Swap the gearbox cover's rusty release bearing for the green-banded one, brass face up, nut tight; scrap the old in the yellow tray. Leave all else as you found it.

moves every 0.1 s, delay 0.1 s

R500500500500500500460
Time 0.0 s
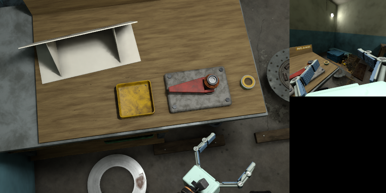C574 R570765282571507570568467434138e557689198

R500500500501501500460
R501500501503502501460
R502501502506503502460
R503502503509505504460
R504503504512507505467
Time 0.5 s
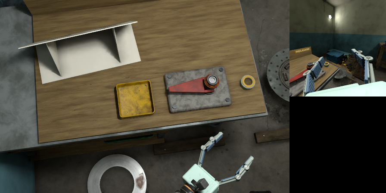C574 R571766282573504568566473430098e555690198

R504504505514509506500
R504504506515509506500
R505504505515509506500
R505504505516509506500
R505504505516509506500
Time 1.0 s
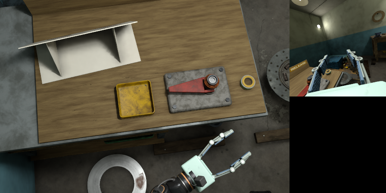C574 R573768285584495554554501416072e544701200

R505504505515509506500
R504504505514508506500e486519507
R504504505515509506500e486519508
R504504505516509506500e488517510
R505504506516509506500e489516512
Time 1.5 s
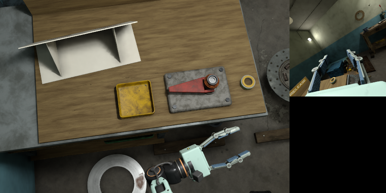C574 R576770288593491535536535413072e534714207

R505504505515508506500e491515512
R504504505515509506500e492514513
R504504505515509506500
R504504506515509506500
R504504506515509506500
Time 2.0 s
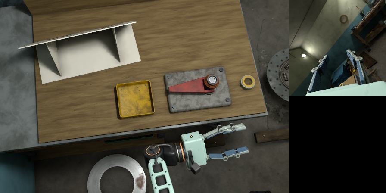C574 R578772291598493517518560422072e530720213

R504504505515509505500
R504504505515509505500
R504504505515509505500
R504505505515509506500
R504505506515509506500
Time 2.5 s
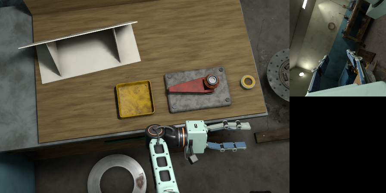C574 R580775294600501499499581442072e528726222

R503504506515509505500
R503504506515509505500
R503504506515509505500
R503503506515510505500
R503504507515510505500e502506513
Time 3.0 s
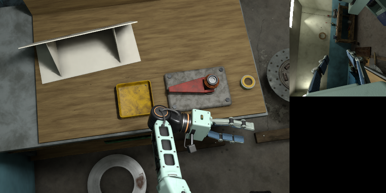C574 R582777297597514481481594473072e529729232

R503504507515510505500
R502504506515510504500
R502504507515510504500
R501504508515510504500
R501503507515511504500
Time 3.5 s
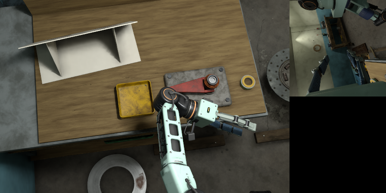C574 R583780301591529469471596505072e531731240

R501503507515511504500
R501503508515511504500
R501503508514511504500
R500502508514512504500
R499502509514513503500
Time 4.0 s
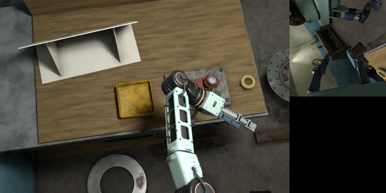C574 R584781305581544461470588538072e535731247

R498502510514513503500
R498502509513513503500
R499502509513513503500
R499502510513513503500
R498501510512514502500
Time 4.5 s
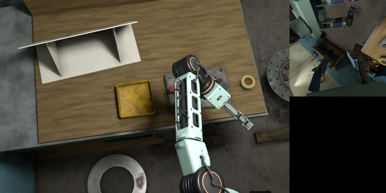C574 R583782311567559455480573565072e540730255

R497500510512514502500
R496501511512514502500
R496501511512515502500e508501512
R497501512511515502500e508502512
R496501512511515502500e510497512
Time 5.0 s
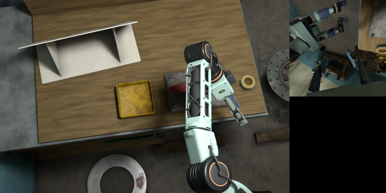C574 R581783316554570453496558582072e544730260

R496501512511515502500e514490511
R496501512511515502500e514488509
R496500513511515501500e515486509
R495500513510515502500e513489507
R495500513510516502500e511494506
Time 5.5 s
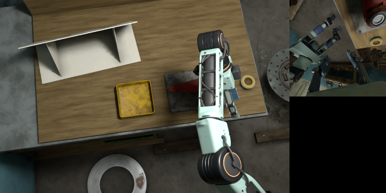C574 R579783324537581455523539589072e552725267

R495501513510516502500e510494505
R495501513510515502500e511489503
R495501514510515502500e509491502
R494501514511516502500e506493502
R494501514510516501500
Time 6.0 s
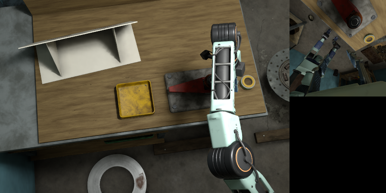C574 R576783330524589462546524585072e557722269

R495501514510516501500
R495502515510516502500
R494501514510516502500
R494501514509516502500
R494501515509516502500
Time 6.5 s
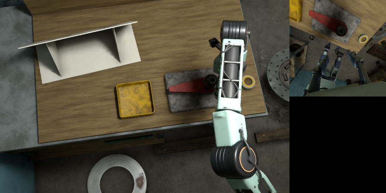C574 R573784339511596474572510568072e559719269

R495502516510517501500
R494502515510517501500
R493502514509516502500
R494502516509516502500
R495501515509515501500e493502495
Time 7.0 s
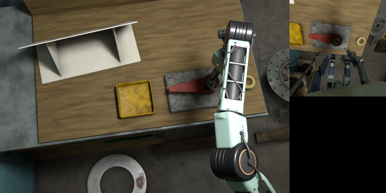C574 R570785347503599488589503546072e558718268

R495502513508514501500
R496505510506511501500
R498506508505507501500e493506497
R498506504503504500500e493507498
R499505501501502500500
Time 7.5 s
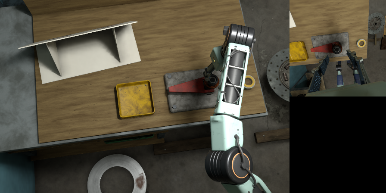C574 R568788353500600500597500526072e554721266

R500504501
R500502500
hold
hold
R500501500500500500486
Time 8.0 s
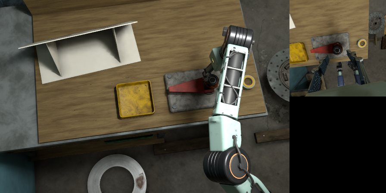C574 R568789353500600500597500525072e554721266

R500503500
R499507500
R499513500
R498518501
R498521501500499500500
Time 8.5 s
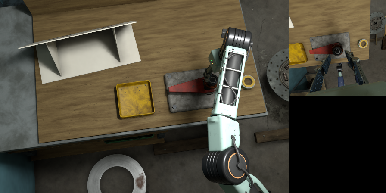C574 R567793353500600500597500525058e553722266

R499522500
R499519500
R499513500
R500508500
R500505500e497505500
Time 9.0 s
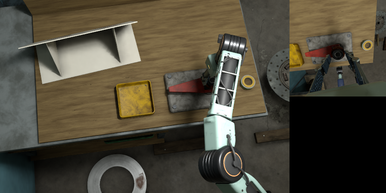C574 R567802353500600500597500526058e552726267

hold
hold
hold
R500500500500500500460
R500500500500500500460
R500500500500500500460
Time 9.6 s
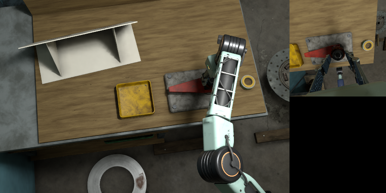C574 R567803353500600500596500526057e551727267

R500500500500500500460
R499500500500500500490
R499500500500500500490
R499500500500500500490
hold
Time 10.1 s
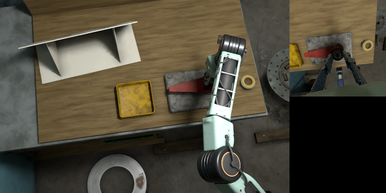C574 R567803353500600500596500526040e551727267

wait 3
R500500500500492500500
R500500500500482500500
R500500500500467500500
R500500500500454500500e504493500
R500500500500448500500
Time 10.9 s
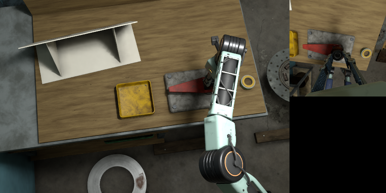C574 R567803353500600500574500567040e552725267

R500500500500448500500
R500500500500448500500e506491500
R500500500500448500500
R500500500500448500500
R500500500500448500500e507491500
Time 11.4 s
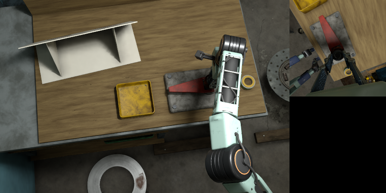C574 R567803353500600500494500600039e555721267

R500500500500448500500
R500500500500447500500
R500500499500447500500e508491500
R500500499500448500500
R500500499500448500500
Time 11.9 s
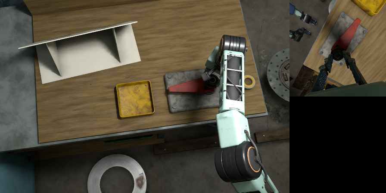C574 R567803353500600500409500541040e561714267

R500500499500448500500
R500500499500448500500e508493501
R500500499500447500500
R501500499500447499500
R501500499500448499500
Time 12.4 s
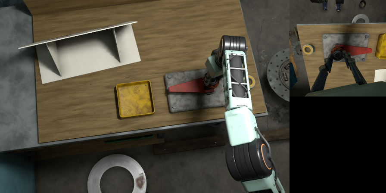C574 R567803353500600500416500445040e567710268

R501500499500448500500e510494502
R501500499500447500500
R501500499500448499500
R501500499500448499500
R501500500500448500500
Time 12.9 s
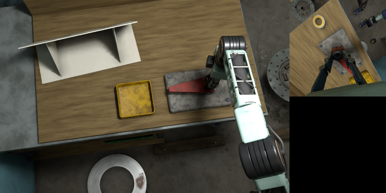C574 R567803353500600500490500401040e572707269

R501500500500448500500e510495502
R501500500500448500500
R501501500500448500500
R501501500500448500500
R500501500500449500500e510497502
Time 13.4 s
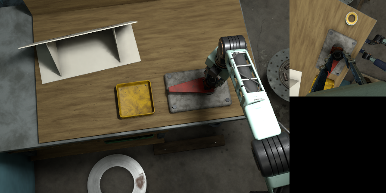C574 R567803353500600500578500438039e578704271

R500501500500449500500
R500501499500450500500e522496506
R501502499500460500500e537497511
R500502499499472500500e545501515
R500502499499478500500e547506517
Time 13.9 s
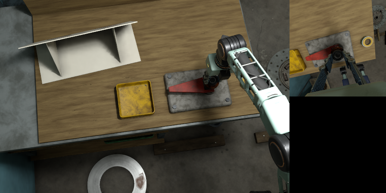C574 R567803353500600500598500522040e594702275

R500503499499479500500e550513519
R500502499500481500500e546518519
R500501500500489501500
hold
hold
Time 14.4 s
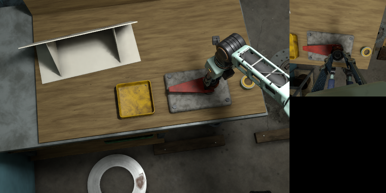C574 R567803353500600501588499547040e611707281

hold
R500501500499500500513
hold
hold
R500500500500501501500
hold
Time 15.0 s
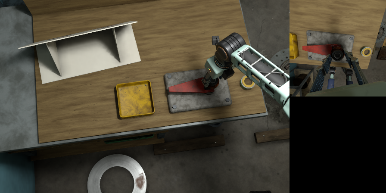C574 R567803353500600500588500547053e611708281

R500500500500514500500
R499500500500536500500
R499500500500549500500
R500499500500553500500
R501499500501553500500
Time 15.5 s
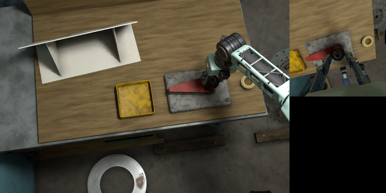C574 R567803353500600499600500492053e607706279

R500500500501552500500
R500500500500554500500
R500500500500554500500
R500500500500554500500
R500500500500553500500
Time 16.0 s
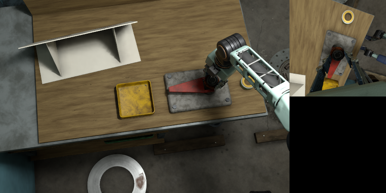C574 R567803353500600500546500411053e601703277

R500500500500554500500
R500500500500554500500
R500499500500553500500
R500500500500553500500
R500500500501554500500
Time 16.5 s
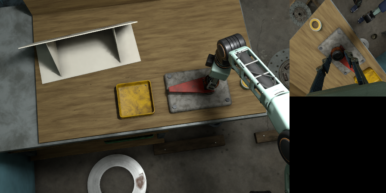C574 R567803353500600500458500409053e596703275

R500500500501553500500
R500500500500553501500
R500500500500553501500
R500500500500554500500
R500500500500553500500
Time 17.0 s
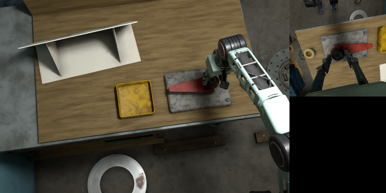C574 R567803353500600500401500489053e589702273

R501501500500553500500
R501500500500553500500
R500500499500553500500
R500500500500553500500
R500500500500553500500
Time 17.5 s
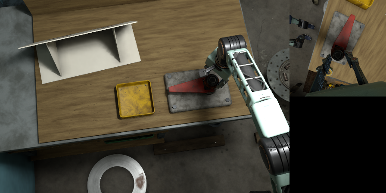C574 R567803353500600500446500584053e581703271

R500500500500554500500
R500500500500553500500
R500500500500553500500
R500500500501553500500
R500500500501554500500
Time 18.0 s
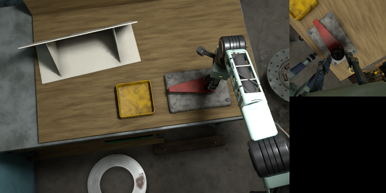C574 R567803353500600500543500590053e575706270

R500500500500553501500
R500500500500552501500
R500500500500540500500
R499500500500518500500
hold
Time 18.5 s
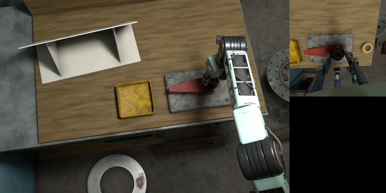C574 R567803353500600500596500527053e570708268

R500500500500500500460
R500500500500499499460
R500500500500499499460
R500501500500500500460
R500501500500500500490
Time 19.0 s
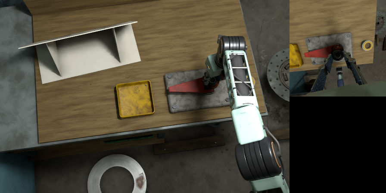C574 R567803353500600500596500526041e570708269

R500501500500500500490
R500501500500500500490
R500500500500486500500
R500500500500464500500
R500500500500450500500
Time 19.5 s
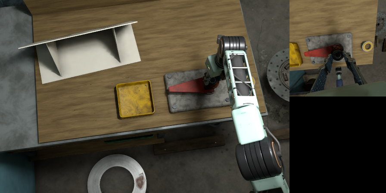C574 R567803353500600500594500534041e570707269

R501500500500446500500
R500500500500447500500
R500500500500447499500
R500500500500447499500
R500499500500447500500
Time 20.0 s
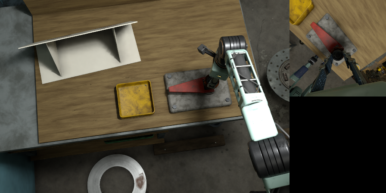C574 R567803353500600500523500597041e577705270

R501499500500447500500
R501499500500447500500
R500499500500447500500
R500499500500448500500
R500499500499448500500
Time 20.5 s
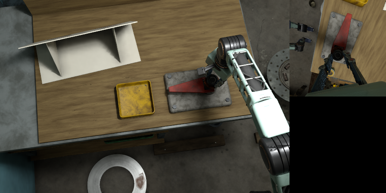C574 R567803353500600500423500564041e585702272

R501499500499447500500
R501499500500447500500
R501498500500446499500
R500498500500447499500
R500498500500446499500
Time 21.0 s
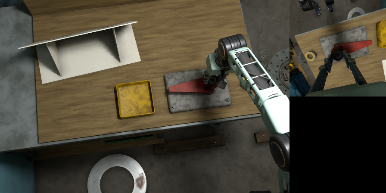C574 R567803353500600500405500469041e592702274

R501498500500446499500
R501498500500447500500
R501498500500447500500
R501498499501446500500
R501498499500446500500
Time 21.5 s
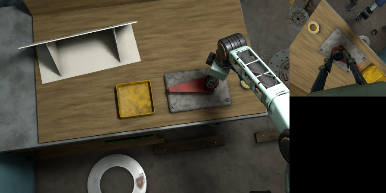C574 R567803353500600500477500403041e599703276

R501498500500447499500
R501497500500448499500
R501497500500447500500
R501497500500446500500
R501497500500447500500
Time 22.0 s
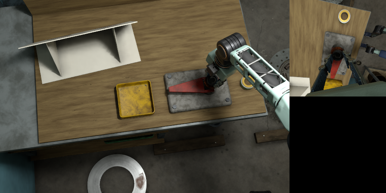C574 R567802353500600500563500422041e604704278

R501497500500447500500
R501497500500447500500
R500497500500447499500
R500497500500446499500
R501496500500461500500
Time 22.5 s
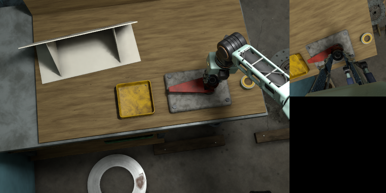C574 R567802353500600500599500513041e610707280

R501497500500484500500
R501497500500496500500
hold
R500497500500500500512
hold
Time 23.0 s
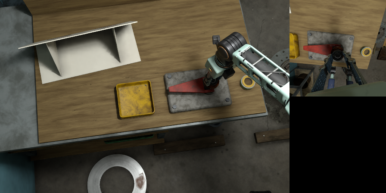C574 R567802353500600500588500547041e613708281

R500497500500501500500
hold
R500501499
R500501499500514500500
R500501500500536500500
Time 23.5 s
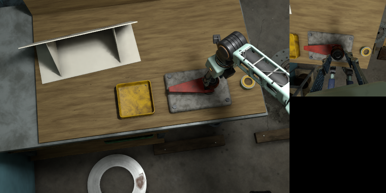C574 R567801353500600500590500544053e612707281

R499500500500550500500
R499500500500553500500
R500500500500554500500
R501500500500554500500
R500500500501553500500
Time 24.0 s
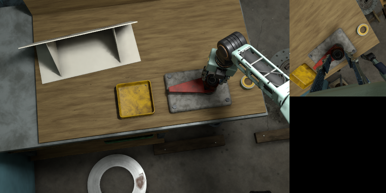C574 R567802353500600499589500454053e606705279

R500500500501553500500
R500500499500552500500
R500500500500552500500
R500500500500554500500
R500500500500554501500
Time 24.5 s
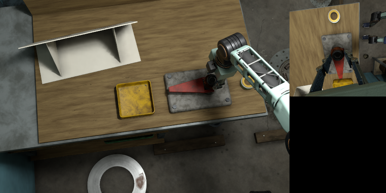C574 R567802353500600500507500400053e599703276

R500500500500553501500
R500501500500554500500
R499501500500553500500
R500500500500553500500
R501500500500553500500
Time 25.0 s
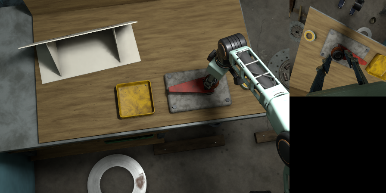C574 R567802353500600500419500441053e593702274

R500500500500554500500
R500500500500554500500
R500500500500553500500
R500501500500553500500
R500501500500554500500
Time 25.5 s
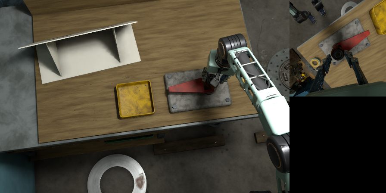C574 R567802353500600500407500537053e586702272

R500501500500554500500
R500500500500554500500
R500500500501552500500
R500500500501553500500
R500500500500553501500
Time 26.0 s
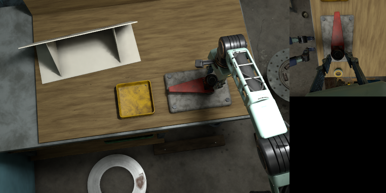C574 R567802353500600500474500596053e581703271

R500500500500553501500
R500501500500553500500
R499501499500552500500
R500501500500554500500
R501500500500553500500
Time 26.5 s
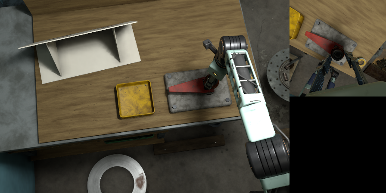C574 R567803353500600500568500573053e574705269

R500500500500539500500
R500500500500518500500
R500500500
R500500500500500500460
R500500500500499500460
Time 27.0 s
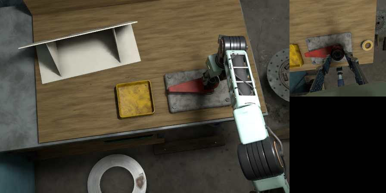C574 R567803353500600500597500526053e571707269

R500500500500499500460
R500500500500500500460
R500500500500500500490
R500500500500500500490
R500500500500500500490
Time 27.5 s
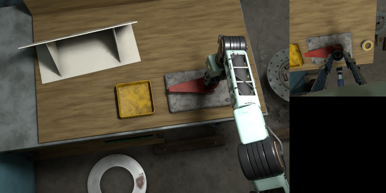C574 R567803353500600500597500526040e571707269

R500500500500486500500
R500500500500464499500
R500500500500451499500
R500500500500446500500
R500499500500447500500
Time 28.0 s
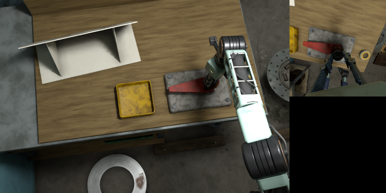C574 R567803353500600500575500566040e574706269

R500499500500447500500
R500499500500446500500
R500499500500447500500
R500499500500447500500
R500499500500446500500
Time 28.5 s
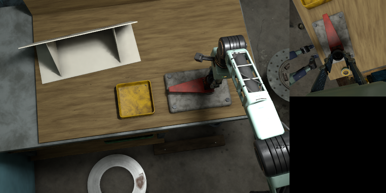C574 R567803353500600500484500599040e581703271

R500499500499446500500
R500498500499446500500
R500498500500447500500
R501498499500448500500
R501498500500447500500
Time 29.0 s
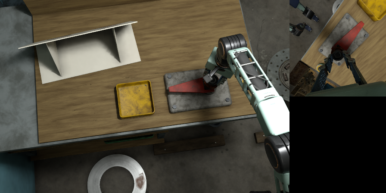C574 R567802353500600500404500528040e589702273

R501498500500447500500
R500498500500447500500
R500498500500447499500
R500498500500446499500
R501498500500446500500
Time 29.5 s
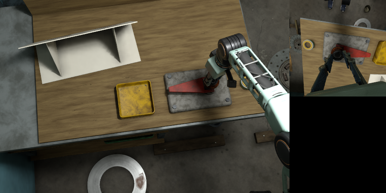C574 R567802353500600500425500434040e595702275

R501498500500446500500
R501497500500447500500
R500497500500447500500
R500497500500447500500
R500497500500447500500
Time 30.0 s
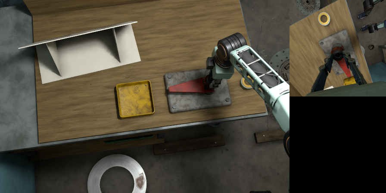C574 R567802353500600500507500400040e601703277

R501497500500447500500
R501497500500446499500
R501497500500447499500
R501497500500446500500
R501497500500446500500
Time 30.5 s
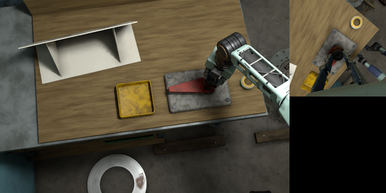C574 R567802353500600500588500453040e607705279

R500496500500447500500
R500497499500448500500
R500501499500461500500
R500501499499483500500
R499500499499496500500
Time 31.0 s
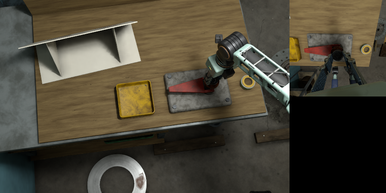C574 R568801353500600501590500543040e613707281

hold
hold
hold
R500498500
R500495500
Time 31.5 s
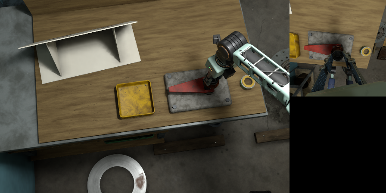C574 R567801353500600500588500547040e613708281

R498492498500501500500
R495491496500503500500
R490491490500506500500
R484493485500510500500
R477497480500514500500
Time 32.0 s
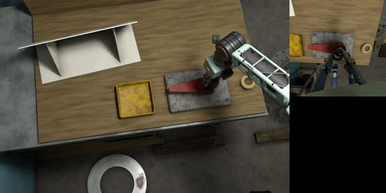C574 R563796349500600500592500538040e611704278

R472502476500516500500
R473507476500516500500
R475511478500514500500
R480519482499511500500
R487527488500507500500
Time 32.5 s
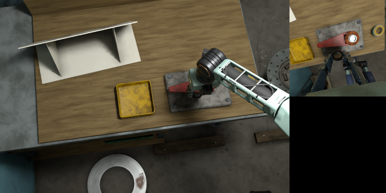C574 R549802337500600500599500512040e603701275

R494535495500504501500
R498537498
R500533500
R500526500
R500518500
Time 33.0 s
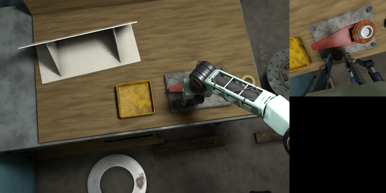C574 R547818336500600500600500508040e601706279

R500510500
R500505500
R500503500
hold
hold
R500503500500500500516
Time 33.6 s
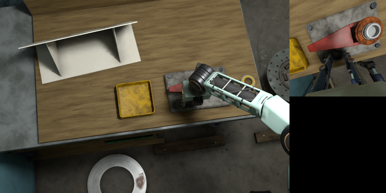C574 R547822336500600500600500508040e601708281

hold
hold
hold
hold
hold
R500498500
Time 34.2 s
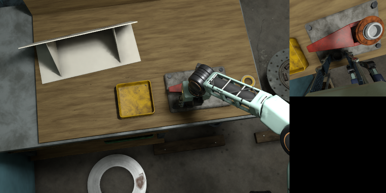C574 R547823336500600500600500508056e601709281

R500494500
R500487500502500500500
R500480499505500500500
R501472498508500501500
R502467499512499501500
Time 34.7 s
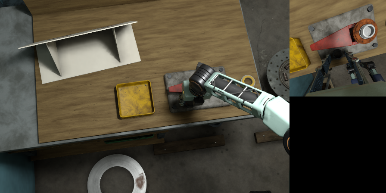C574 R547816336499600505600500508056e602701275

R508467503515499502529
R515470510516499502500
R524476518515499502500
R531481525515499502500
R533487527513499501500
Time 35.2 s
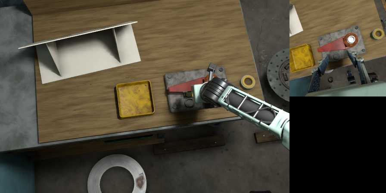C574 R554801340496595530599501510081e605688262

R527492522510499501500
R519498516507499501500
R512501509504500500500
R505504504
R500504501501500500500
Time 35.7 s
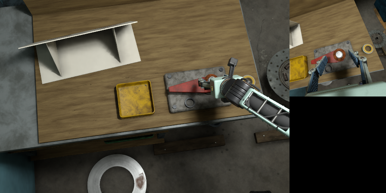C574 R567798350494589546599500512085e609685257

hold
R500500500
hold
hold
hold
R500503501500500500493
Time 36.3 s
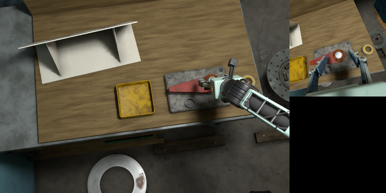C574 R567799350494588547599500512085e609685257

R500507502
R500511502
R500513503
R500514502
R500513501
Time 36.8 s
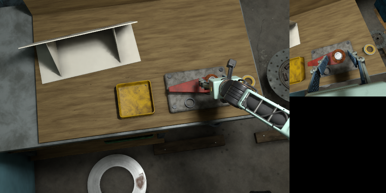C574 R567805352494588547599500512078e607687260

R501509501
R500505500
hold
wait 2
R500500500500500500460
R500500500500500500460
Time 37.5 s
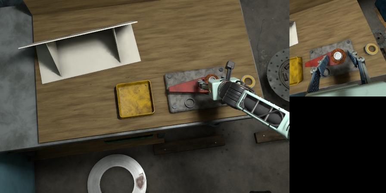C574 R567807352494588547599500512078e606688262

R500500500500500500460
R500500500500500500460
R500500500500500500460
R500500500500500500490
R500500500500500500490
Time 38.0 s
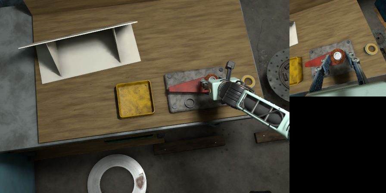C574 R567807352494588547599500512057e606688262

R500500500500500500490
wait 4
R500497500
R499493500
R499486500
R499481500
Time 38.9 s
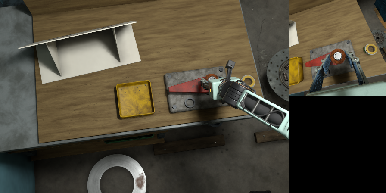C574 R567805352495588547599500511057e607687260

R497477499
R493477498500499500500
R482483497500497500500
R471492495500495500500
R458500493500493500500
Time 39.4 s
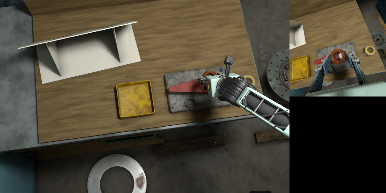C574 R559795350492588546599500516057e608686258

R451505491501492500500
R448509491501491500500
R446513490500491500500
R449514491500491500500
R448515490500491501500
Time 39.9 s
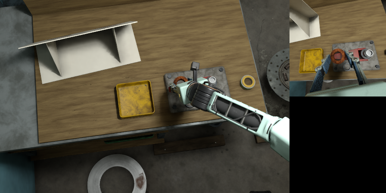C574 R531801346486589544595499532057e596692264

R447514490501491501500
R447515491501491501500
R448515491500491501500
R451514491500492501500
R459513492501493500500
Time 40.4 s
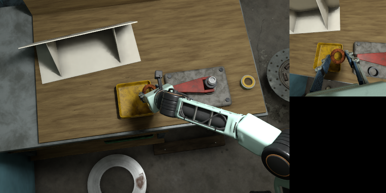C574 R506809342479589541589500545057e585701270

R468512494501494500500
R481510496500496501500
R491507498
R497504499
R499503500
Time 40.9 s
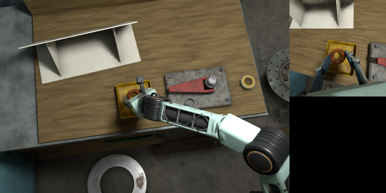C574 R493815340476588540586500552057e576709273

hold
hold
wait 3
R500502500
R501506500
R501512500
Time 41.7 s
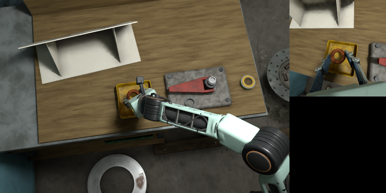C574 R493817340476588540586500552057e576710274

R501517499
R501519499
R501518500
R501514500
R501510499
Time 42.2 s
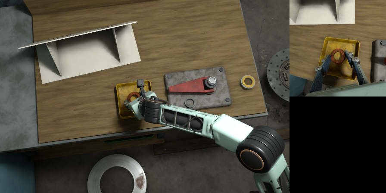C574 R493826340476588540586500552057e573714275

R501505499
R501502500
hold
hold
R500502501500500500516
hold
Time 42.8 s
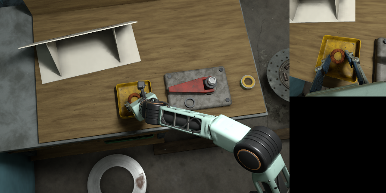C574 R494828340475588540586500552057e572714275

hold
hold
hold
hold
R500497499
R500492499
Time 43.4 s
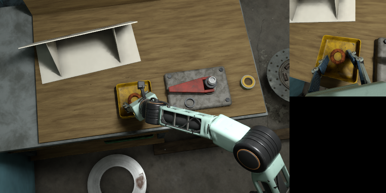C574 R494828340475588540586500552073e572715275

R501484500
R503476501
R510470502500502500515
R519469503500503500500
R532472505500505499500
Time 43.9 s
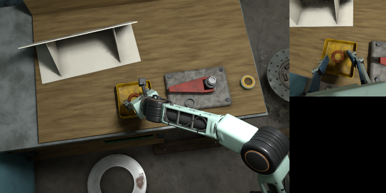C574 R497816340476588541586500550078e578706272

R542475507499508500500
R547479507499509500500
R550482507500509500500
R552483508500509499500
R552483508499509499500
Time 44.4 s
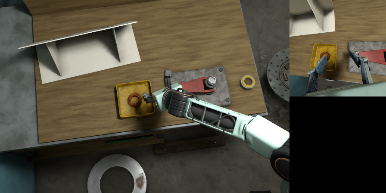C574 R521804343482588544593500537088e593693265

R551485508499509499500
R552486508500510499500
R552488508500510500500
R553492509499510500500
R554495509499510499500
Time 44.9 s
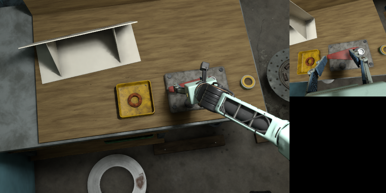C574 R550796347490588546598501520088e605686257

R553498508500510499500
R553500508500509500500
R554502508500510500500
R551507508500509499500
R550514507500509499500
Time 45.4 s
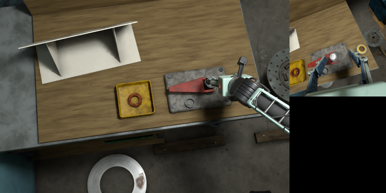C574 R577795351498588547600501503088e612683254

R546521507500509500500
R542529507500508500500
R537532506500507499500
R529528504500505500500
R520522503500503500500
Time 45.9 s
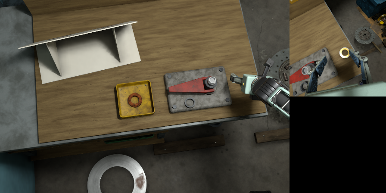C574 R601808354505588546599500488088e616687259

R511515502500502499500
R504509501
R501505500
hold
hold
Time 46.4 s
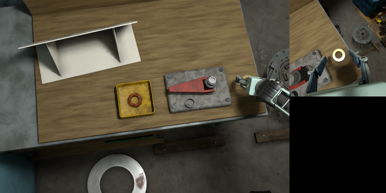C574 R607816355507588546599500484088e615690264

hold
hold
R501504501500500500490
R501508502
R501514504
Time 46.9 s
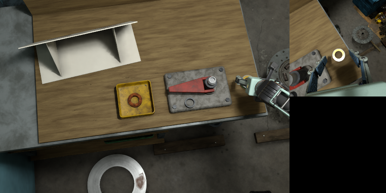C574 R607817355508588546599500484086e615690264

R500517504
R500518503
R501515502
R501510501
R500506500
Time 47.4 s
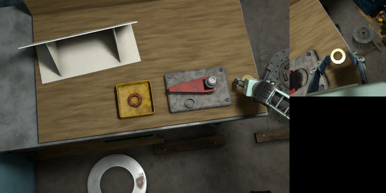C574 R608826357508588546599500484078e611695269

R500502500
hold
hold
R500500500500500500460
R500500500500500500460
R500500500500500501460
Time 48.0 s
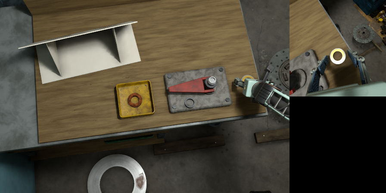C574 R608827357508588546599500484076e610696270

R500500500500500501460
R500500500500500500460
R500500500500500500490
R500500500500500500490
R500500500500500500490
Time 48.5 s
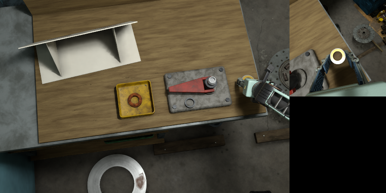C574 R608827357507588546599500484055e610696270

hold
hold
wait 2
R500496500
R499491500
R498483500
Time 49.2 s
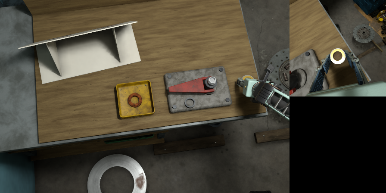C574 R608826357507588546599500484055e611695269

R494477499500499500500
R486469498500497500500e507486484
R479465497500496500500e505485481
R471463495500495500500
R467464495500494500500
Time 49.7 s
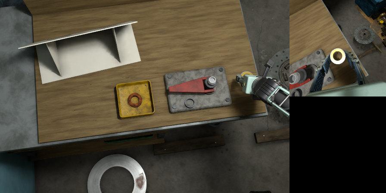C574 R602813356506588546599500488055e615689263

R462468495500493500500
R459474495500492500500
R456482494500491500500
R457490494500491500500
R464497495501493501500
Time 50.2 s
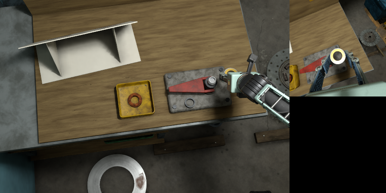C574 R578797353499589546600499504055e612685256

R471502496501494501500
R483505497
R492505498
R498504499
R500502500500499500500
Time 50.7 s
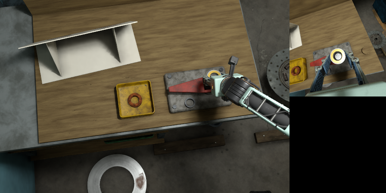C574 R567798352495588547599500510055e609685257

R500501500
hold
hold
R500500500
R500502500
R500505500
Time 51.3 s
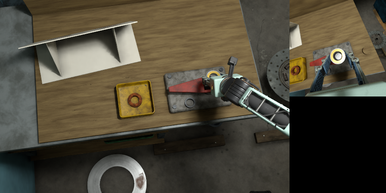C574 R567799352495588547599500511055e609686258

R500508499
R500510499
R500511500
R500511500
R500510500
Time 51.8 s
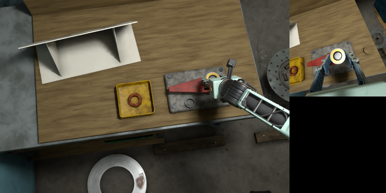C574 R567805352495588547599500511055e607688261

R500509499
R500507499
R500505500
R500503500
hold
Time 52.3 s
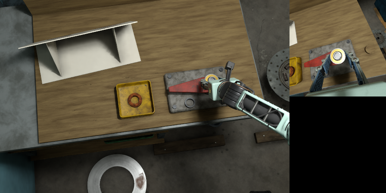C574 R567809352495588547599500511055e606689262

hold
R500503500500500500518
hold
R500502500
hold
hold
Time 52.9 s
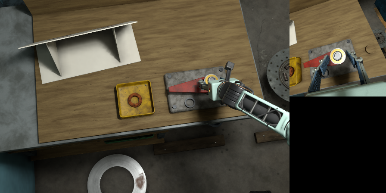C574 R567809352495588547599500511073e605689262

hold
R500498500
R500494500
R500487500
R499480499499500500500
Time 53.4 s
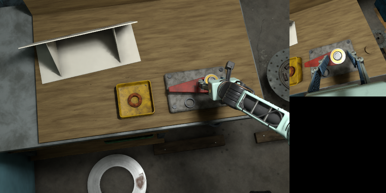C574 R567807352495588547599500511073e606689262

R495479495497500500500
R488480490495501499500
R479488482492501499500
R470496475489501499500
R469505473486501498488
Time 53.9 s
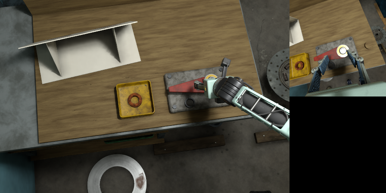C574 R560798346496592538599500510073e608686259

R470512475484501498500
R477518482484501498500
R485523489484501499500
R492526495486501499500
R497525500489500499500
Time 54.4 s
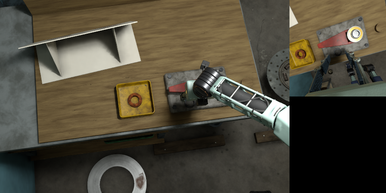C574 R548807336499600510600500508061e603696270

R499519501493500499500
R500513501496500500500
R500508501
R501504501
hold
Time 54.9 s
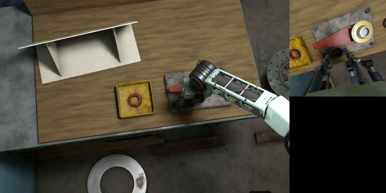C574 R547815336500600500600500508061e602705278

R500501500
hold
hold
R500502500500500500495
R500505500
R500509500
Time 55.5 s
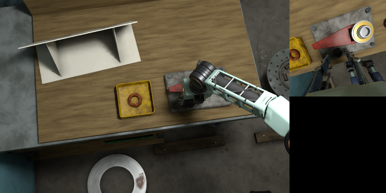C574 R547816336500600500600500508060e602705279

R501511501
R501511501
R500510500
R499507500
R500504500
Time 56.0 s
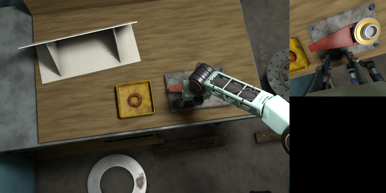C574 R547821336500600500600500508056e601708280

R500502500
hold
R500500500500500500460
R500500500500500500460
R500500500500500500460
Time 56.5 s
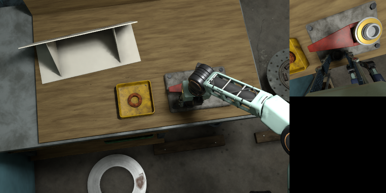C574 R547822336500600500600500508050e601708281

R500500500500500500460
R500500500500500500460
hold
hold
hold
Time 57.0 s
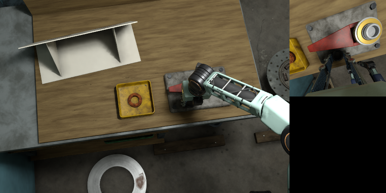C574 R547822336500600500600500508039e601708281

R500495500
R500489500
R500480499
R500472500
R502465501
R503461503499499500500
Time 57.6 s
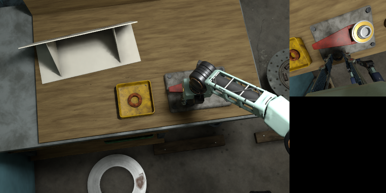C574 R547812336500600501600500508039e603703277

R507466507499495500500
R513474512500492499500
R520484517500489500500
R524490521500486500500
R527496524500484500500
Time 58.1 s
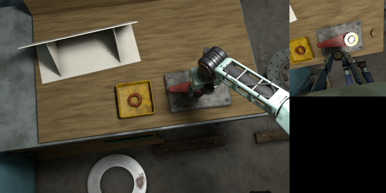C574 R555797342500600500597500522039e608702276

R526498524500484499500
R522500519500487500500
R517502515500491500500
R510503509500494500500
R505504505
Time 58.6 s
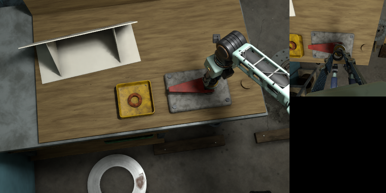C574 R566797352499600499590501544039e613706280

R502504501501499499500
hold
hold
R499500500
hold
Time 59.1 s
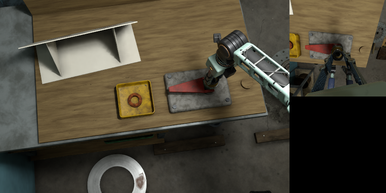C574 R567798353500600500589500546039e613707280

R500500500
hold
R500501500
R499502500
R499505501
R500506501
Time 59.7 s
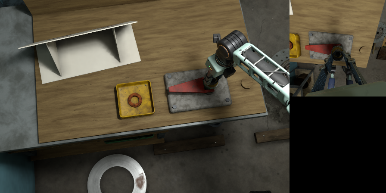C574 R567800353500600500589500546039e613708281

R500507500
R500507500
R500505500
R500503500
hold
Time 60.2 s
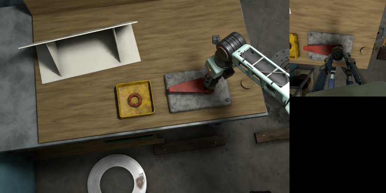C574 R567802353500600500589499546039e613708281

hold
R500503500500508501500
R500502500500518501500
R500502500500533500500
R500502500500546500500
R500502500500551501500
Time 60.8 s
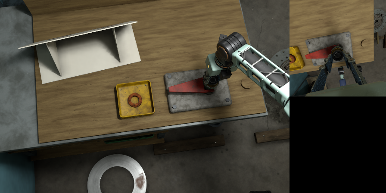C574 R567802353500600500600500501039e610707280

R500502500500553501500
R500502500500554501500
R500502500500553501500
R500501500500553501500
R500501500500554500500
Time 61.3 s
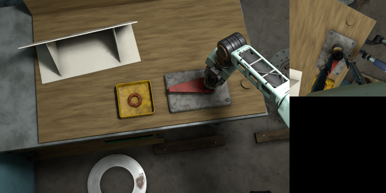C574 R567802353500600500564500424039e605705278

R500501500500554500500
R500501500500552500500
R500501500500551500500
R500501500500553500500
R500501500501553500500
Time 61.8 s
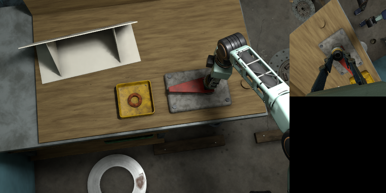C574 R567802353500600500460500408039e598703276

R500501500501552500500
R500501501500553500500
R500501501500552500500
R500501501501551500500
R500501501501551500500
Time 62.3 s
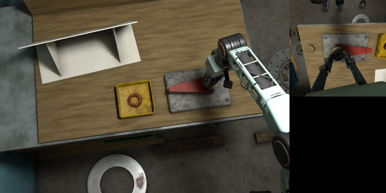C574 R567802353500600500402500482039e591702274

R500501501500553500500
R500501500500553500500
R500501500501551500500
R501501500501552500500
R501501500500552500500
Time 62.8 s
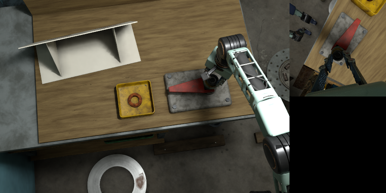C574 R567802353500600500432500573039e585703272

R501501500500552500500
R501501500501552500500
R501501500501552500500
R501501500500553500500
R501501500500552500500
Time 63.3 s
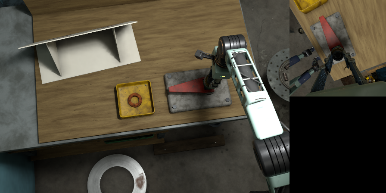C574 R567802353500600500515500599039e579704271

R501501499501552500500
R501501499500552500500
R501501499500552500500
R501501499500548500500
R501501499499530500500
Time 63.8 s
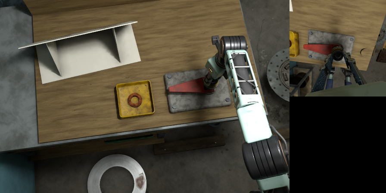C574 R567802353499600501594500535039e572706269

R501501499499511499500
hold
hold
R501501499500499500513
hold
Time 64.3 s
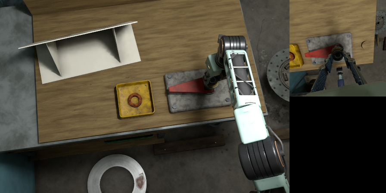C574 R567802353500600500597500526040e571707269

hold
R499500500
R499500500500496500500
R500500500500478500500
R500500500500458499500
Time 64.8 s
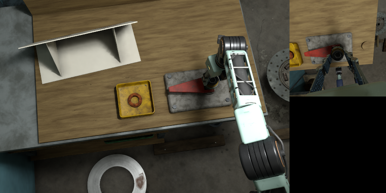C574 R567803353500600500592500539053e572706269

R500500500500448499500
R500500500500447500500
R500500500500447500500
R500500500500447500500
R500500500500446500500
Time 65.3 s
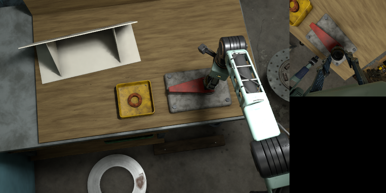C574 R567803353500600500526500596053e578704270

R500499500500446500500
R500499500500448500500
R500500500500448499500
R500500500500447499500
R500500500499447500500
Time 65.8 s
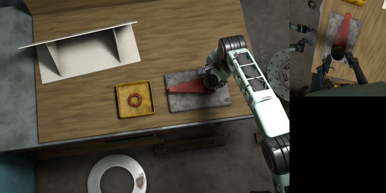C574 R567803353500600500424500565053e586702272

R501500500499447500500
R500501500500446500500
R499500500500447500500
R500499500500447500500
R501500500500447500500
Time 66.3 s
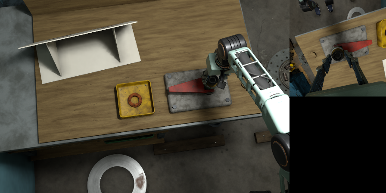C574 R567803353500600500402500480053e591702274

R500500500500447500500
R500500500500447499500
R500500500500446499500
R500500499500446500500
R500500500500446500500
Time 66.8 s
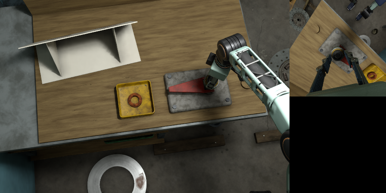C574 R567802353500600500466500406053e598702276

R500500500500447500500
R500500500499447499500
R500500500500447499500
R500500501500446500500
R500500500500447500500
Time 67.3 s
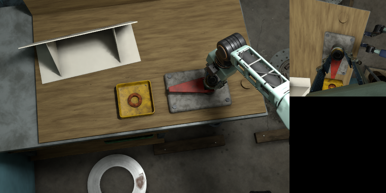C574 R567802353500600500562500421053e604704278

R500500500500447500500
R500500500500448500500
R500500500500447500500
R500500500500447500500
R500500500500450499500
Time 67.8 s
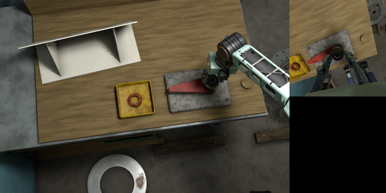C574 R567802353500600500598500520053e612707281

R500500500500469500500
R500501500499489500500
hold
R499500500500500500460
R499499500501501500460
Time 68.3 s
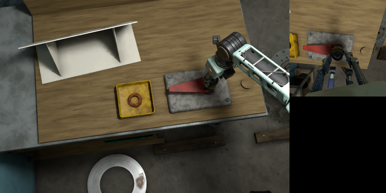C574 R567802353500600500588500547052e613709282

R500499500500501500460
R500500500500500500460
R500500500500500500490
R500500500500500500490
R500500500500504500490
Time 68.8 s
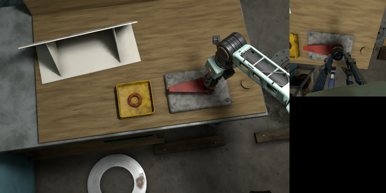C574 R567802353500600500589500546041e613709282

R500500500500523500500
R500500500500542500500
R501500500500552500500
R501500500500554501500
R501500500500554501500
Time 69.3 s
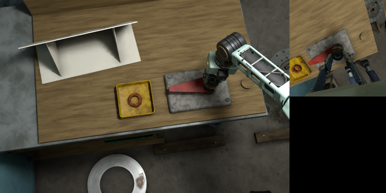C574 R567802353500600500597500474041e609706280

R501500500500553500500
R501500500500554500500
R501500500501553500500
R501501500501553500500
R501501500500553500500
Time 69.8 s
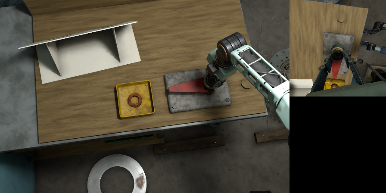C574 R567802353500600500539500408041e604704278

R501501500500553500500
R501501500500554500500
R501501500500553500500
R501501499500554500500
R501501499500553499500
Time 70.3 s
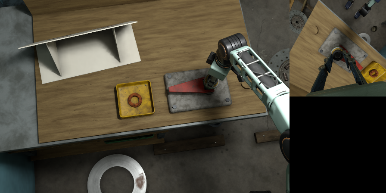C574 R567802353499600500442500418041e597703276

R501501499500554499500
R501501499500553500500
R501501499500553500500
R501501499499552500500
R501501499499553500500
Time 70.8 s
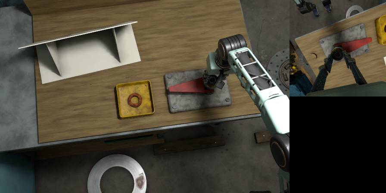C574 R567803353500600500400500507041e591702273

R501501499500553500500
R500501499500553500500
R500501499500554500500
R500501499500554500500
R500501499500554500500
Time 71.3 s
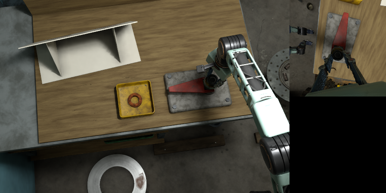C574 R567803353500600500453500588041e584703272

R500501499500553500500
R500501499500552500500
R500502500500553500500
R500502500500553500500
R500502500500553500500
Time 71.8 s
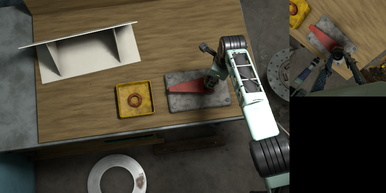C574 R567803353500600500559500581041e576705270

R500502500500553500500
R500502500500550500500
R500502500500531500500
hold
hold
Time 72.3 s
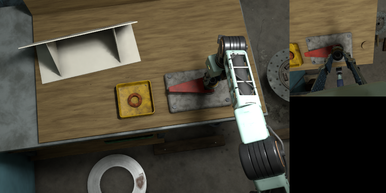C574 R567803353500600500597500526041e572707269

R500502500500500500500
hold
hold
R500502500500499500512
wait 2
R500500500
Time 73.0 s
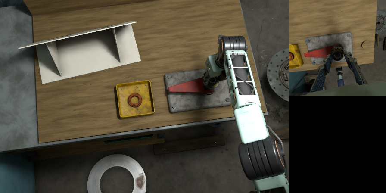C574 R567803353500600500597500526053e571707269

R500499500500496500500
R500500500500477500500
R500500500500457500500
R500500500500448500500
R500500500500446499500
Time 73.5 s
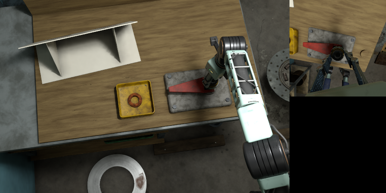C574 R567803353500600500576500564053e574706269

R500500500500447499500
R500499500500448500500
R501499500500448500500
R500500500500446500500
R500500500500446500500
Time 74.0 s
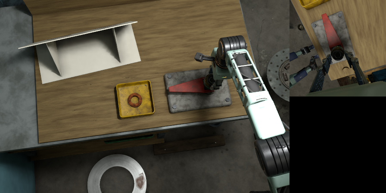C574 R567803353500600500486500599053e580703271

R500500500500446500500
R500500500499446500500
R500500500499447500500
R500500500500448500500
R500500500500447500500
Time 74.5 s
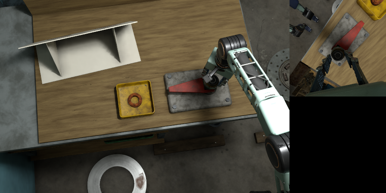C574 R567803353500600500405500530053e589702273

R500500500500447500500
R500500500500447500500
R500500500500446500500
R500500500500447500500
R500500500500448499500
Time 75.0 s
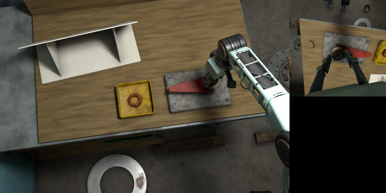C574 R567803353500600500424500435053e596702275

R500500500500447499500
R500500500500447500500
R501500500500447500500
R500500500500447500500
R499500500500447500500
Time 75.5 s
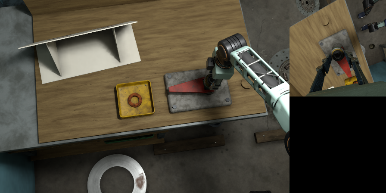C574 R567803353500600500516500401053e602703277

R500500500500447499500
R500500500500447499500
R500500500500447500500
R501500500499447500500
R500500500499447500500
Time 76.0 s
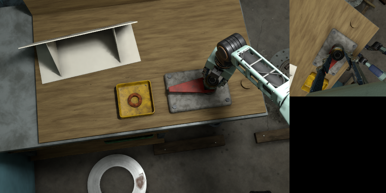C574 R567803353500600500588500452053e607705279

R499500500500448500500
R500500500500447500500
R500500500500449500500
R500500500500469500500
R500500500500489500500
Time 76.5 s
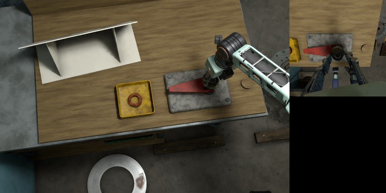C574 R567803353500600500590500543053e613709282

hold
R500500500500501500460
R500500500500501500460
R500500500500500500460
R500500500500500500460
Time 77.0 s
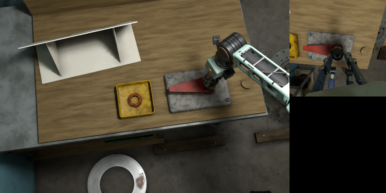C574 R567803353500600500589500546041e614709282

R500500500500500500490
R500500500500500500490
R500500500500504500490
R500500500500522500500
R500500500500542500500
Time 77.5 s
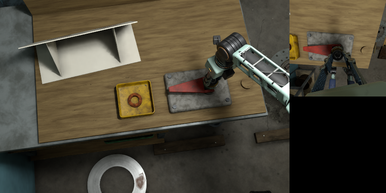C574 R567803353500600500594500533040e613708281

R500500500500550500500
R500501500500552500500
R501501500501551500500
R501501500501552500500
R501501500500553500500
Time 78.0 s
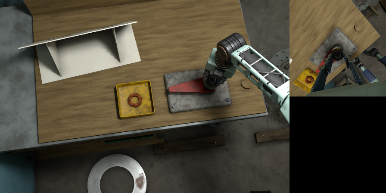C574 R567803353500600500580500440040e607705279

R501501500500552500500
R501501500500553500500
R501501500500552500500
R501501500500552500500
R501501500500553500500
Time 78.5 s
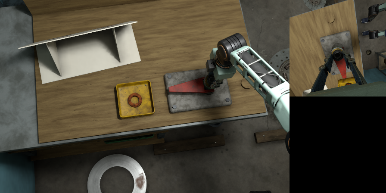C574 R567803353500600500494500400040e600703277

R501501500500552500500
R501501500500552500500
R501501500500552500500
R501501500500551500500
R501501500499552500500
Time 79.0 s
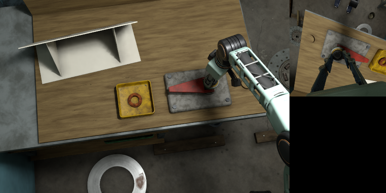C574 R567803353500600500418500442040e595702275

R501501500499552500500
R501501500500552500500
R501501499500553500500
R501501500500552500500
R501501499500552500500
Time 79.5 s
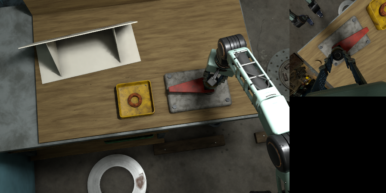C574 R567803353500600500411500546040e587703273

R501501499500552500500
R501501499500553500500
R501501499500552500500
R500501499500552500500
R500501499500551500500
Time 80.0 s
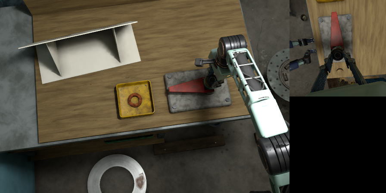C574 R567803353499600500490500600040e581704271

R500502499500552500500
R500502500500552499500
R500502500500552499500
R500502500500545500500
R500502500500539500500
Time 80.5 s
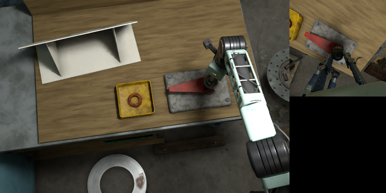C574 R567803353500600500574500568041e575706270

R500501500500531500490
R500501500500524500490
R500501500500518500490
R500501500500514500500
R500501500500510500500
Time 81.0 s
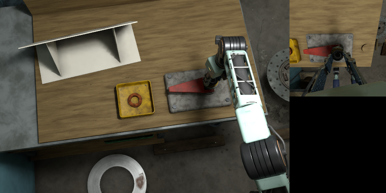C574 R567803353500600500594500535040e572707269

hold
hold
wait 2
R500501500500502500529
hold
R500500500
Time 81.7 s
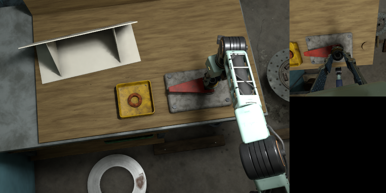C574 R567804353500600500596500529048e572707269

hold
hold
hold
R500498500
R500495500
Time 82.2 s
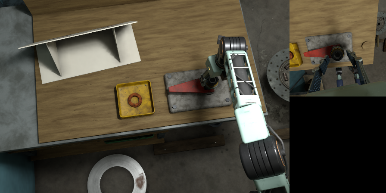C574 R567803353500600500596500528070e572707269

R500490500
R500485499501499500500
R501481497503497501530
R502479494505496502500
R503479492507494504500
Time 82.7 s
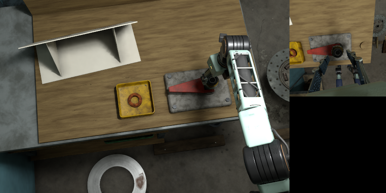C574 R567796352498600503595500531073e573703266

R503481490509492505500
R503482488510490506500
R504483488511490506500
R504483488512490506500
R503484487511490506500
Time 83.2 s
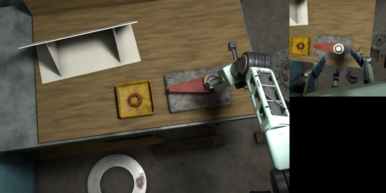C574 R569786346486597521589502546099e581687251

R503485487510491505500
R504487490509492504500
R502491493507494504500
R502494496504496503500
R500497497
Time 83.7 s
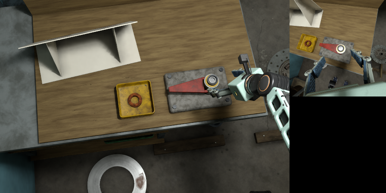C574 R571779341474590535581500559099e593678238

R500499499
R500500500500500500500
hold
hold
hold
hold
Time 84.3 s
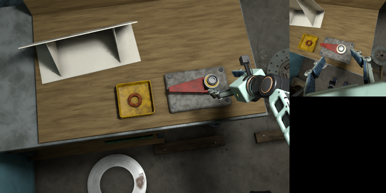C574 R571778340473590535580500560100e595677236

hold
hold
hold
hold
hold
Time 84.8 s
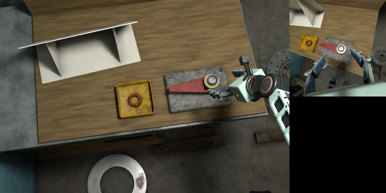C574 R571778340473590535580500560099e595677237

done
